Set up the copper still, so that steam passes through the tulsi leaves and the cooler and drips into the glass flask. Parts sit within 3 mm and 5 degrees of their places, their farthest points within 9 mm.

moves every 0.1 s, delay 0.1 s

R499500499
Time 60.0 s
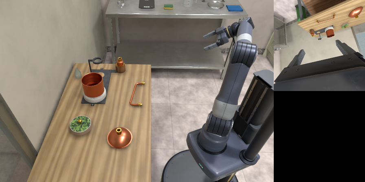C545 R597685527420557517482504402110e611643439

B500498499
B501492496
B501484493
B501476490
B502469486
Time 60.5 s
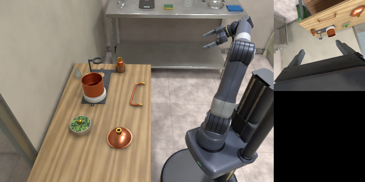C545 R597685532420557518480504402110e609643445

B502461482
R498500501 B502455480
B502449477
B503444475
B503439472
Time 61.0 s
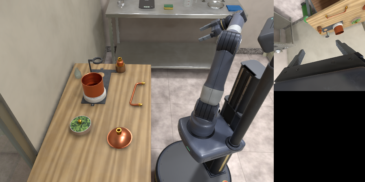C545 R596685554421557524474504404110e603643463

B503436471
B503433470
B503432470
B503429468
B503430469
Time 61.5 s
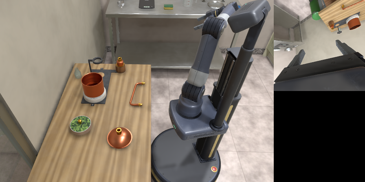C545 R598685593425557533462504408110e593643504

B503430468
B503431469
B502434470
B502437472
B503441473
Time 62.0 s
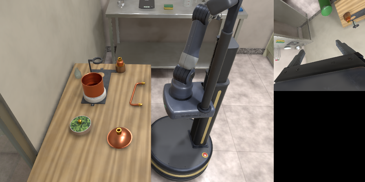C545 R605685628429557542451504413110e589643540

B503448476
B502454479
B502459482
B502466485
B502473488
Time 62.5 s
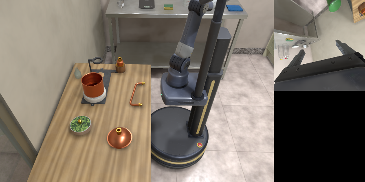C545 R611685651433557547445504417110e589643565

B501481491
B501489495
hold
hold
hold
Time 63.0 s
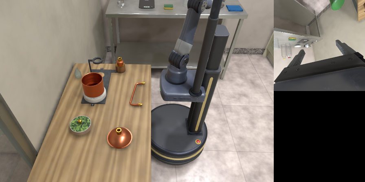C545 R613685656434557548443504418110e589643570

hold
hold
R492502497499499501468
R483506493499498502500
R469512488499494502500
R458517483501490501500
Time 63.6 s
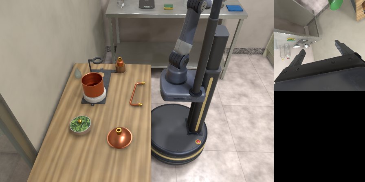C545 R608687654431556546445502416096e586642568

R447520479505485499500
R441522476509481498500
R439523476512478497500
R440523477513476497500
R438523478514474498500
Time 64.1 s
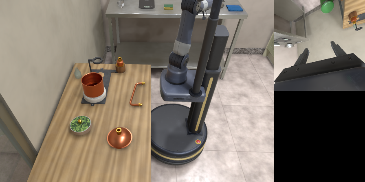C545 R578698642421553530475517404078e575639560

R438522479515473499500
R438522479515470500500
R438522479515468500500
R438522481516467501500
R439520482517467503500
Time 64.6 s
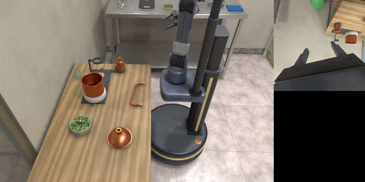C545 R547709632414550502522540411078e572639561

R438521483517465504500
R439520484518465505500
R439520485518466507500
R440519486518467509500
R439520488519467511500
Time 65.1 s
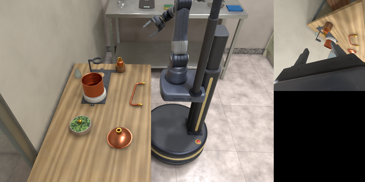C545 R511722623422550461563569463078e564643579

R439519489520469512500
R438519489521470514500
R437519490521471515500
R438520490520472517500
R438520490520473518500
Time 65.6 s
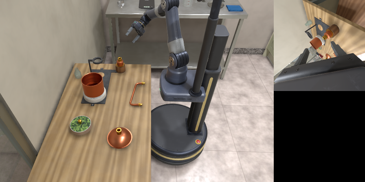C545 R477732617440553440547584527078e544652593

R437520490520474519500
R436520489520474521500
R436520489520475523500
R437520488520477523500
R438521486519477523500
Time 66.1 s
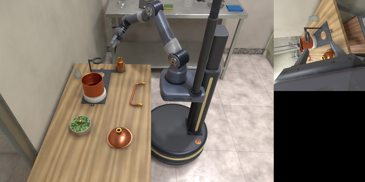C545 R443744611451556434491573568078e521668599

R439521484519477524500
R440523480519478525500
R441523476518478525500
R445524472517478525500
R448526467516479524500
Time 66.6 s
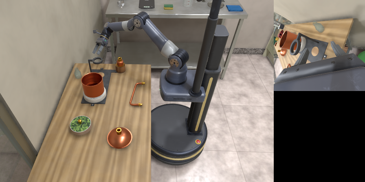C545 R411756600454559433436531571078e501689596

R459524465512483519500
R468522464508486514500
R480516472504491508500
R491510482502496503500
R497504492
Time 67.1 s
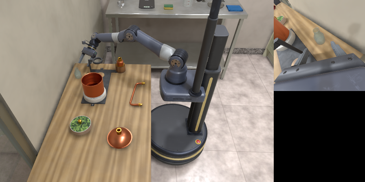C545 R393768583457559431415501553078e490704590

hold
R501499500
hold
R500500499
R496503495
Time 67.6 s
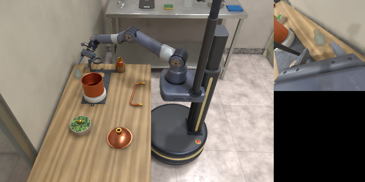C545 R393769582457559431415500553078e490704589

R492508489
R489512484
R487515481499500501500
R486517478
R487518478
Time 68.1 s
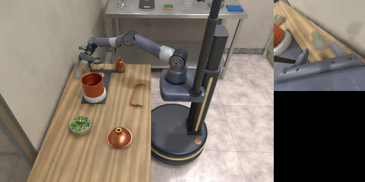C545 R387775575457558431415501553078e486713585

R490514482
R493510488
R497504494
hold
hold
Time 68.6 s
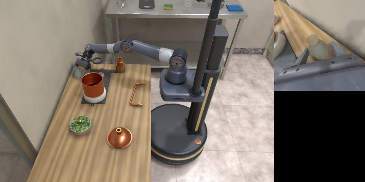C545 R382781568457558431415501553078e484720582

hold
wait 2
R501498500
hold
hold
R502499500
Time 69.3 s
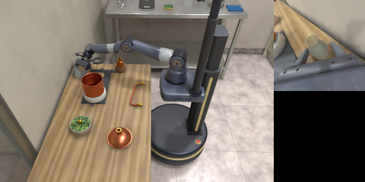C545 R382781568457558431415500553078e484719582

hold
hold
R501499500500500500467
hold
hold
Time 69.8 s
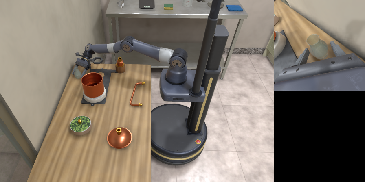C545 R383781568457558431415501553067e484719582

hold
hold
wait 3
R501497501
R501492502
R503487509500501500500
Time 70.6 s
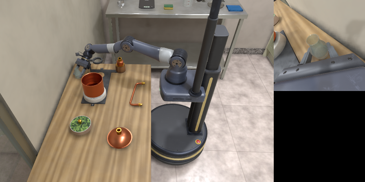C545 R383780568457558431415501553050e484718582

R507485520500502500500
R513484531500503500500
R520484538500504500500
R529487534500504500500
R539493525501503500500
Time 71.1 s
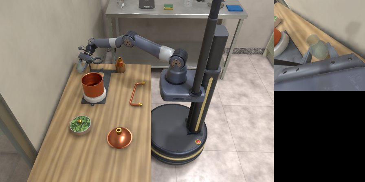C545 R389772582453558433418501558050e490705590

R547497512
R549501501500499500500
R548504491500497500500
R548505483500496499500
R540506476500495499500
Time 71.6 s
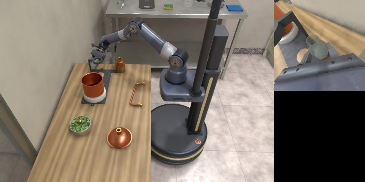C545 R414772584453558434418500558050e501683591

R531507470500493500500
R518506472500493500500
R505504479500495499500
R499502488500497500500
R499500495
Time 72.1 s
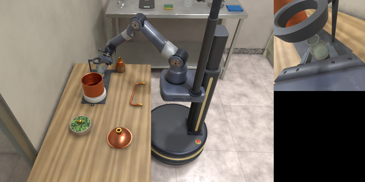C545 R425776571460559429413500549050e501680586

hold
R501499500
hold
R501501500
R500504499
R500505499499499500500
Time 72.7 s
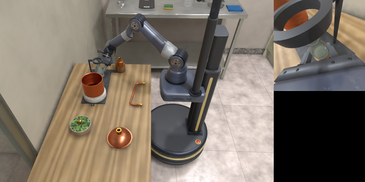C545 R424777570460558429413500549050e500681586

R501505499
R501504500500500500520
hold
hold
hold
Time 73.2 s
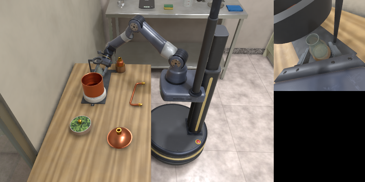C545 R424779570461558429412500548070e500682587

hold
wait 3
R504497506
R508495513
R512493521
R515491526500500499500
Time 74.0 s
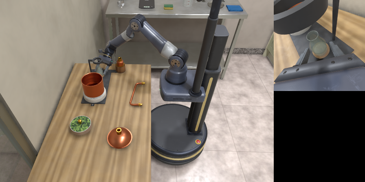C545 R427777576461558429413500549070e502681590

R512489524501503498500
R507486520503506497500
R504482517506509492500
R504479516508513488508
R506475515509517486500
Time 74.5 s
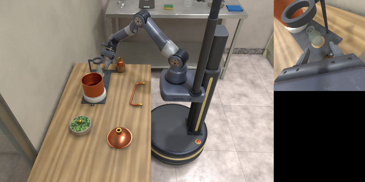C545 R431769587459568439421506561077e509672589

R509474515509519487500
R512472514510522488500
R515472510509522489500
R518472506508523491500
R522474504507524493500
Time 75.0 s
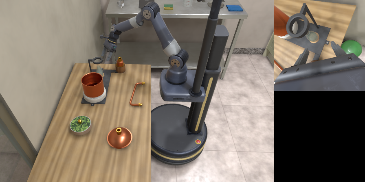C545 R438754593457585469453508588078e524655578

R527475500507525495500
R530479496506525496500
R535484492505526498500
R538490490504526499500
R541499488502526500500
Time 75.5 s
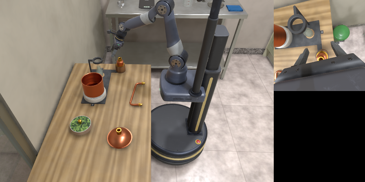C545 R455744590455589500499500600078e545643563

R540509489501525501500
R532519495499521500500
R523525500498517499500
R508525504498510498500
R497524504
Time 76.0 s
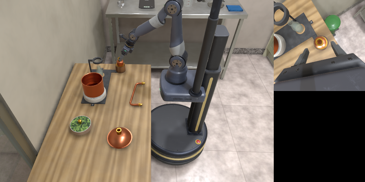C545 R470754588458590515533500594078e550641559

R490527505
R487528505
R489523504
R493515503
R497507502
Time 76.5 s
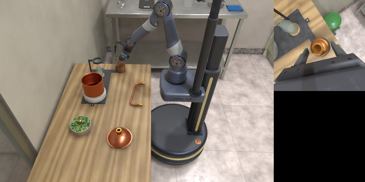C545 R464767590459590514534500594078e536646564

hold
hold
R501499500500500500460
R501499500500500500460
R500499500500500500460
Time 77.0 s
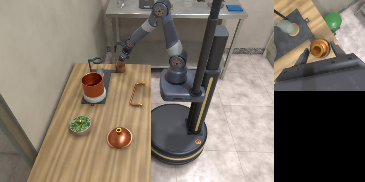C545 R464767590459590514534500594067e536646565

R500500500500500500460
R501500500500500500460
R501500500500500500460
R501499500500500500490
R500493500500500500490
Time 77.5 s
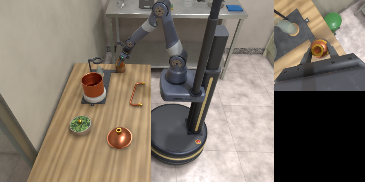C545 R464767590459590514534500594051e536646564

R500484500500500500490
R500475500
R500469500
R497464499
R493462497500499500500
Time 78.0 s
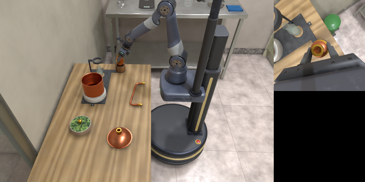C545 R463754590459590514534500594051e545642561

R483460492500497500500
R473458488500495500500
R467458486500494500500
R466461485500494501500
R462468483500494501500
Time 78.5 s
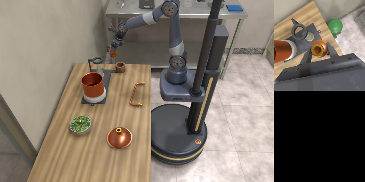C545 R451734585459590511526500596051e548641558

R457477480500494501500
R456490480500494501500
R458499482500495501500
R469504487500496501500
R481504492
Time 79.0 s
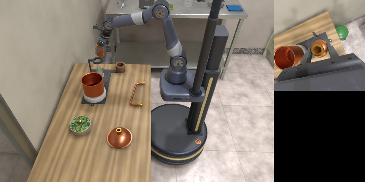C545 R427728574457590507516500599051e531647558

R493501497500499500500
R499499499
hold
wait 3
R502499501
hold
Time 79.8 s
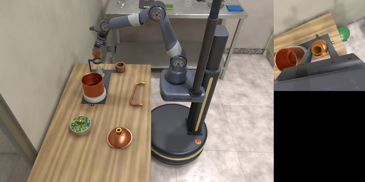C545 R424729573457590506515500599051e529648558

hold
hold
R501503500499500501500
R501507500
R501511500
R501513500
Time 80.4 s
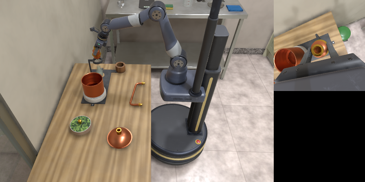C545 R425732574457590506515501599051e529649559

R501515500
R501515500
R501514500
R501514500
R501510501
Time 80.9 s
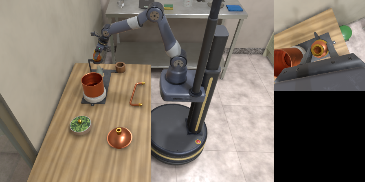C545 R424741573457590506515501599051e525650559

R502506501
R501501500
hold
hold
R501498501
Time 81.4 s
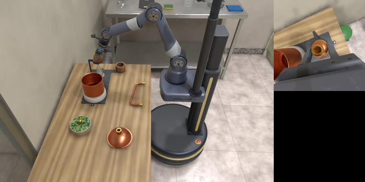C545 R424743574457590506515500599051e525651559

hold
hold
hold
R500500500500500500519
hold
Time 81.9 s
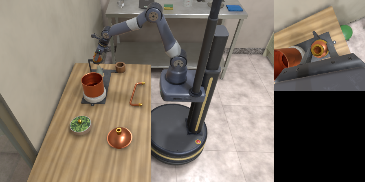C545 R424743574457590506515501599055e525651559

hold
hold
R503497500
R506492500
R509485499
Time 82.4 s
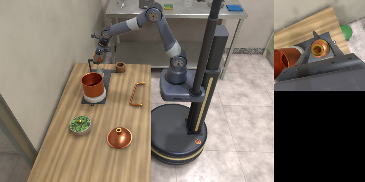C545 R425742573457590506515501599070e526650559

R512478499
R517478497500499500500
R523485492500498501500
R532493484500497501477
R542497474500495501500
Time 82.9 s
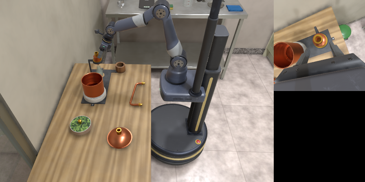C545 R436733569456590504512501599070e538644556

R547501464500493501500
R545505455500490501500
R538509448500487501500
R528512444500485501500
R519515440500484501500
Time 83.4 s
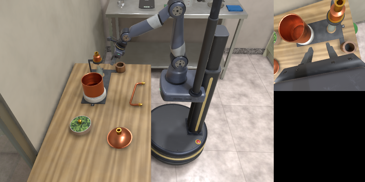C545 R457736544453588496492500600047e556640551

R509517437499484501500
R501517436499484501500
R493518436499485501500
R486518437499487501500
R480517440499488501500
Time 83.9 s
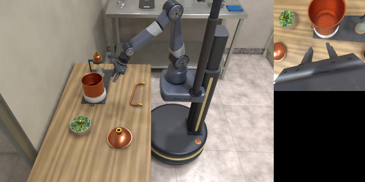C545 R457745513454587484467500594047e549641546

R475516441499489501500
R470516442499491501500
R467516444498493501500
R464515447498494502500
R461514448499495502500
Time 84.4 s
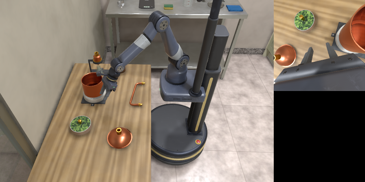C545 R440755479456586475451500587047e526654528

R459512449499496501500
R459511453498497501500
R460510458498497502500
R465508467
R476505479
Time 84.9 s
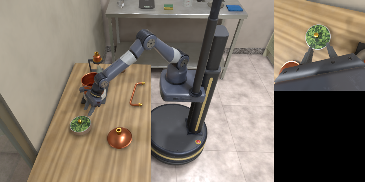C545 R419761456456585471446500584047e509673514

R486503488
R494500496
hold
R500499501
hold
R499501500
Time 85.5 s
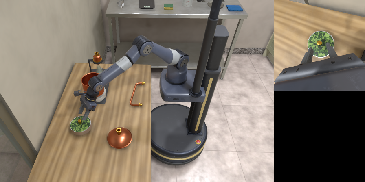C545 R415762453456585471446500584047e506678512

R496506499
R493512497
R490519494
R490520493
R492516495
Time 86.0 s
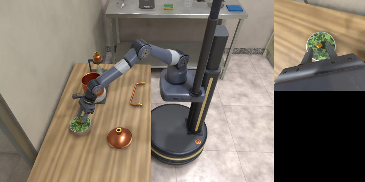C545 R411769450456585471446500584047e502686509

R495509497
hold
hold
hold
hold
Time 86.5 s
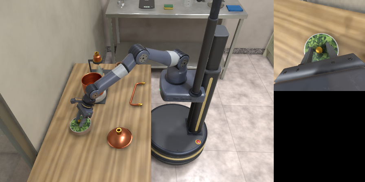C545 R409773449456585471446500584047e501689509

R501499501500500500460
R501499501500500500460
R501499501500500500460
R501499501500500500465
hold
hold
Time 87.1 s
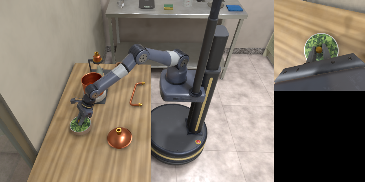C545 R409773449456585471446500584020e501689509

R501497501
R501492502
R502483505
R504472513500501500500
R506463520500502500500
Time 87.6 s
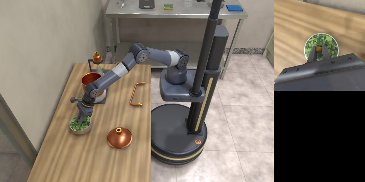C545 R410769450456585471446500584019e502684511

R507458526500503500500
R507457528500503500500
R507456530500503500500
R507458531500504500500
R507459534500504500500
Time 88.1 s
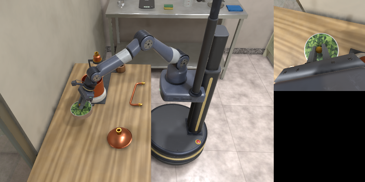C545 R413746465454585474451500587019e511667521

R507462537500505500500
R507467541500506500500
R507474544500506500500
R507480549500507500500
R507488552500508500500
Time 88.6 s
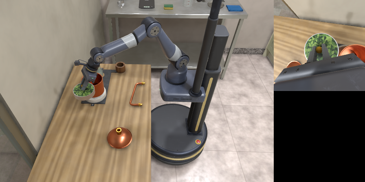C545 R417729486452585478460501592019e521655533

R506496554500509500500
R506502552501509500500
R505507549501508500500
R505508542500507500500
R503507528500505500500
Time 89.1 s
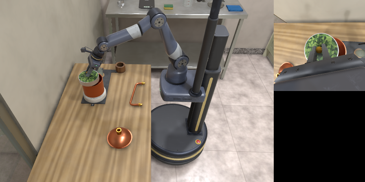C545 R420729514449585486474500597019e527650542

R503505516500503500500
R501502506
R501500502
hold
hold
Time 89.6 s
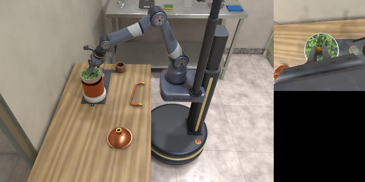C545 R420732520449585488478500598019e528649543

R502504501
R502509501
R501514500
R501518500
R501526501
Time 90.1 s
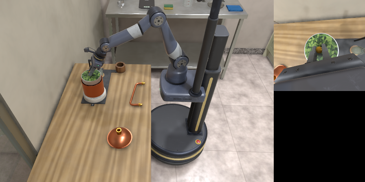C545 R421738519449585488478500598019e526650543

R501531501
R501533501
R501527500
R501518500
R501509501
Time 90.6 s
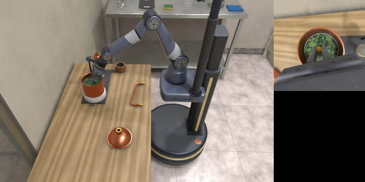C545 R421753519448585488478500598019e519654542

R501504501
R501500501
hold
hold
R501500501500500500519
hold
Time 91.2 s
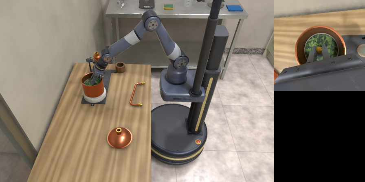C545 R421754520449585488478500598019e519655541

hold
hold
hold
hold
R502495500
R504488501
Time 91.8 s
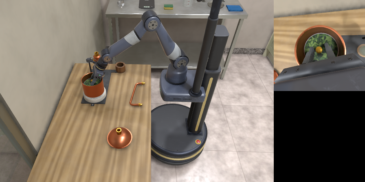C545 R421754520449585488478500598038e519655541

R508480500
R513472498500499500500
R521471487500496500517
R531477470500493500500
R538486456500490500500
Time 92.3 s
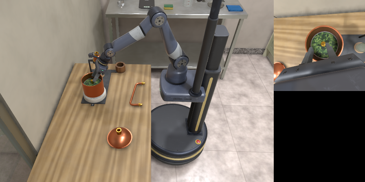C545 R430741513449585485473500596052e531648541

R540493449500488499500
R538499446500486499500
R536504444500486499500
R534508444500486499500
R534511442500486499500
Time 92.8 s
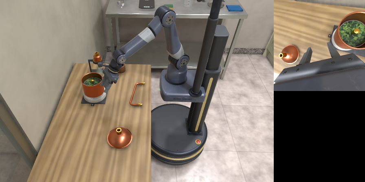C545 R450741483455586474450500587055e538646534

R532513443500486499500
R530515442500486499500
R529518442500487500500
R528520442500487500500
R526521447500488499500
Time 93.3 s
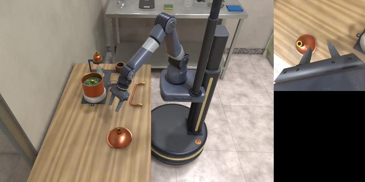C545 R466750451463586465430499572055e537651520

R523522451500490499500
R517518463500493500500
R511513476499495500500
R506507487
R502502496
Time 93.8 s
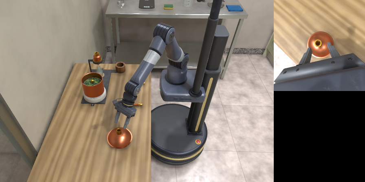C545 R473759432469587461422500563055e534658509

hold
hold
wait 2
R499499502
hold
hold
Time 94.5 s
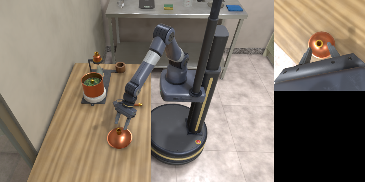C545 R473760432469587461422500563055e534658509

hold
R499504498
R498509496500499500500
R495515494
R494517493500500500500
R495515494
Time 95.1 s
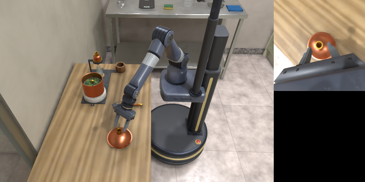C545 R471765430469587461422500562055e531662505

R497509496
R499504498
R500501500
hold
hold
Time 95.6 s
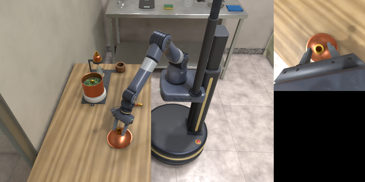C545 R470769428469587461422500562055e530664503

R500499501500500500460
R500499501500500500460
R500499501500500500460
R501499501500500500460
R501499501500500500465
hold
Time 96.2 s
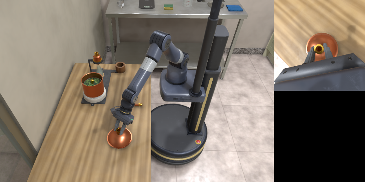C545 R470769428469587461422500562029e530664503

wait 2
R500497501
R499492503
R496484510500502500500
R490476521499504501500
R486470530499505501500
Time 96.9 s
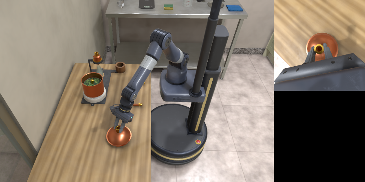C545 R468763433468587462423500564029e531661507

R483467536500507500500
R482466538500508500500
R481466539500508500500
R481466539500508500500
R481466539499508501500
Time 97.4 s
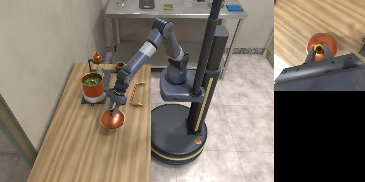C545 R458746453464587467433500574029e534652521

R481467539499508501500
R481469539500508500500
R479469540500509500500
R478471541500509501500
R477475542500509501500
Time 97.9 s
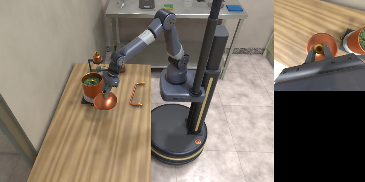C545 R447730474459587473446500584029e538647533

R476478544500510500500
R474484545500511500500
R474490545500510501500
R474495546500510501500
R474498547499511501500
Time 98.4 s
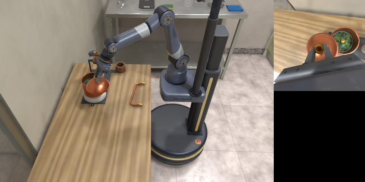C545 R435724496455587481461500592029e537646538

R475502545500510500500
R477504542500509500500
R481505534500507501500
R488504524500505501500
R495501513500503500500
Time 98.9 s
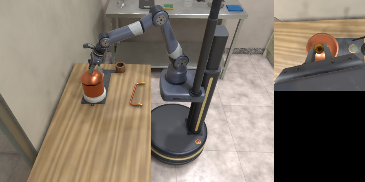C545 R422727519452587488477500597029e529649543

hold
R501498501
hold
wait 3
R503497500
hold
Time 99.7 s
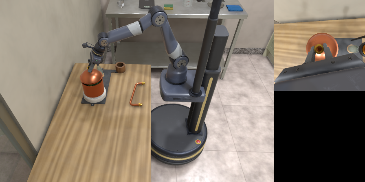C545 R421727520452587489478500598029e529649544

hold
hold
R501502501
R501506500
R501507500
R502505501
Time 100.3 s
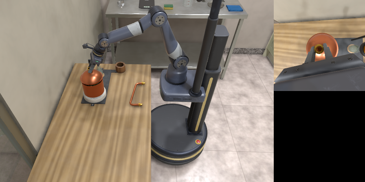C545 R421730519452587489478500598029e528649543

R502504501
R502503501
R501501501
hold
hold
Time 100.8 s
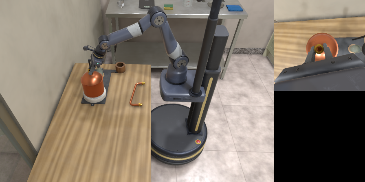C545 R422732520452587489478500598029e527649543

R501500500500500500519
hold
hold
R501500501
R502499501
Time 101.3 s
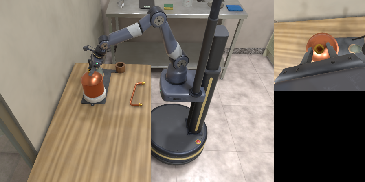C545 R421732519452587489478500598048e527650543

R505493502
R509487503
R513484504
R518486505501499500500
R531493508504493500500
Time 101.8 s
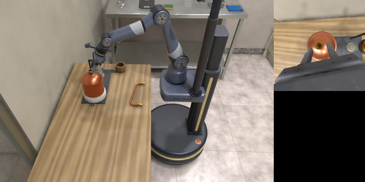C545 R427726521452587489477499597048e533646544

R544502511508487499492
R554511513511482497500
R560520514513478496500
R557530514514476494500
R554540514514475492500
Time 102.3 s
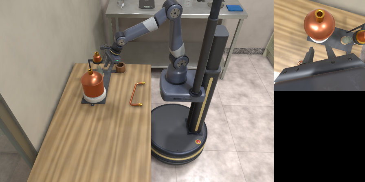C545 R455734527460591492445483582040e551641548

R549548513513475489500
R546551513513474488500
R545553513512474486500
R545551513510475486500
R543546513508476486500
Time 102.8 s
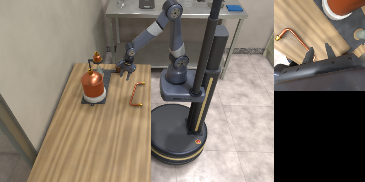C545 R481762533484599499410486542040e547642547

R540538512506479486500
R529527508504487490500
R518517505502495493500
R508507503
R503502502500500499500
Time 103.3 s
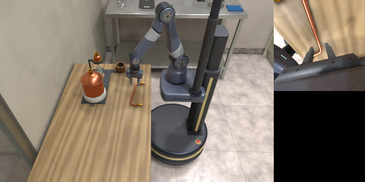C545 R494775537501600503402500522040e538645545

hold
R500499500
hold
hold
R499500500
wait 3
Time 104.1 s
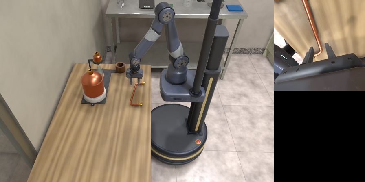C545 R494775537501600503402500522040e538645545

R500504501
R500509501
R500515501
R500518501
R501516502
R501510501
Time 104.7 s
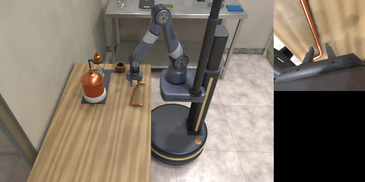C545 R494782537501600503402500522040e530648544

R501505501
R500501500
hold
hold
R500500501500500500460
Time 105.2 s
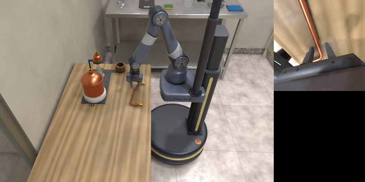C545 R494784537501600503402500522040e529649543

hold
hold
hold
hold
hold
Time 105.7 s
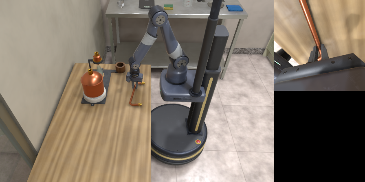C545 R494784537501600503402500522013e529649543

R501498500
R501493500
R499486501
R493482503499501504500
R486480504497502509500
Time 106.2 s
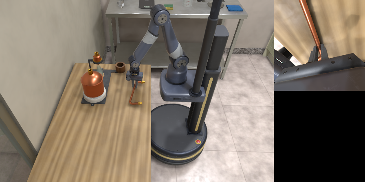C545 R493779538498600503403498522013e534646545

R481478506496502514500
R477476507496502517500
R476475507496501519500
R477474506497501519500
R477473507497501519500
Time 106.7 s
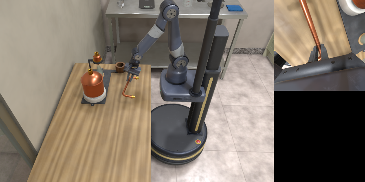C545 R480767541468595497408469526013e548641549

R477472507497501519500
R477471507498501519500
R477470508499501520500
R478469508499500519500
R479468508500500519500
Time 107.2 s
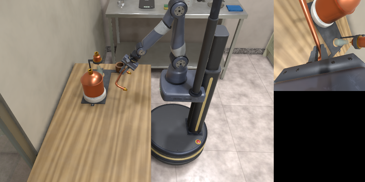C545 R468751545436577496426440528013e558639551

R479467508500501519500
R479466508500501519500
R479464509501501519500
R480463509502501520500
R480463509502501520500
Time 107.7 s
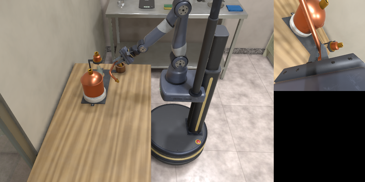C545 R456732550413549499452416527013e563639552

R479464509502501519500
R476464511502501519500
R474466512503502519500
R468470514504503519500
R463476515504503518500
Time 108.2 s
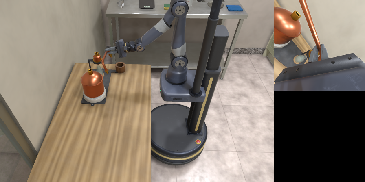C545 R442713556401516504485404522013e555640553

R459484516504504518500
R459491516504504516500
R469498511502502510500
R481501507501501504500
R492501503
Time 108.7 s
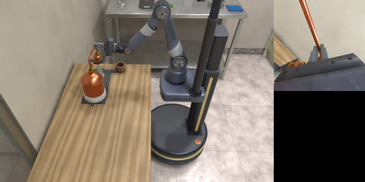C545 R423710563401493509508402516013e533646555

R498500501
hold
hold
R501499500499500501500
hold
R501502501
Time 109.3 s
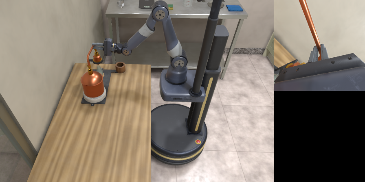C545 R423710564401492509509402517013e532647555

R502507501500501501500
R502511501
R501512501
R501513501499500500500
R501515500499500499500
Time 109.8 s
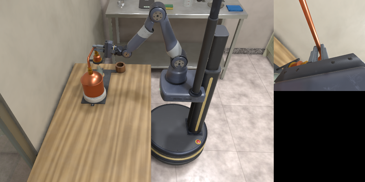C545 R423715564401491510510402516013e527649555

R500517500500500497500
R500518499502500496500
R501518501499500495500
hold
hold
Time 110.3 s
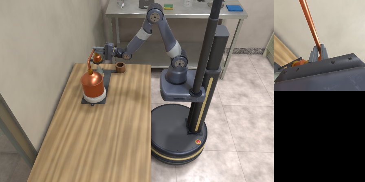C545 R423717564401491510511402516013e525650555

R501509501499500497500
R501501501499500499519
R501500501
R501499501500500500500
R501498500500500500500
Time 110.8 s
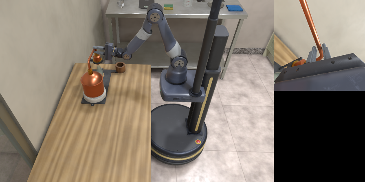C545 R423717564401491510511402516031e525650555

hold
hold
R502500500
R507500500
R512500500
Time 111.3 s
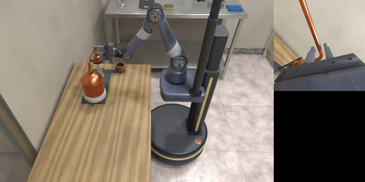C545 R424717564401491510511402517032e526650555

R518499499
R523498498500500500528
R532494498
R540492497
R543491497
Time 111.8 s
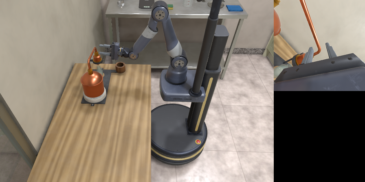C545 R439715562401491510510402517053e536645554

R539492497
R529494498
R518496499
R508498500
hold
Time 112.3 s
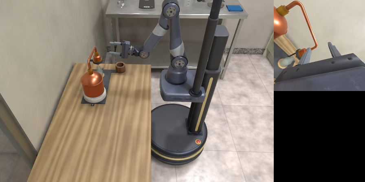C545 R453713561401491510510402516060e548641553

hold
hold
hold
hold
hold
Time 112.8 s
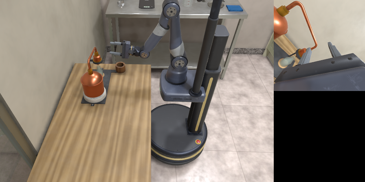C545 R453713561401491510510402516060e548641553

hold
hold
hold
hold
hold
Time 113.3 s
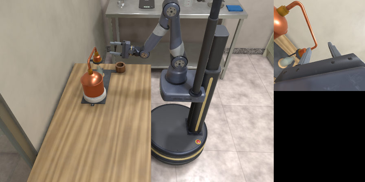C545 R453713561401491510511402516060e548641553

done
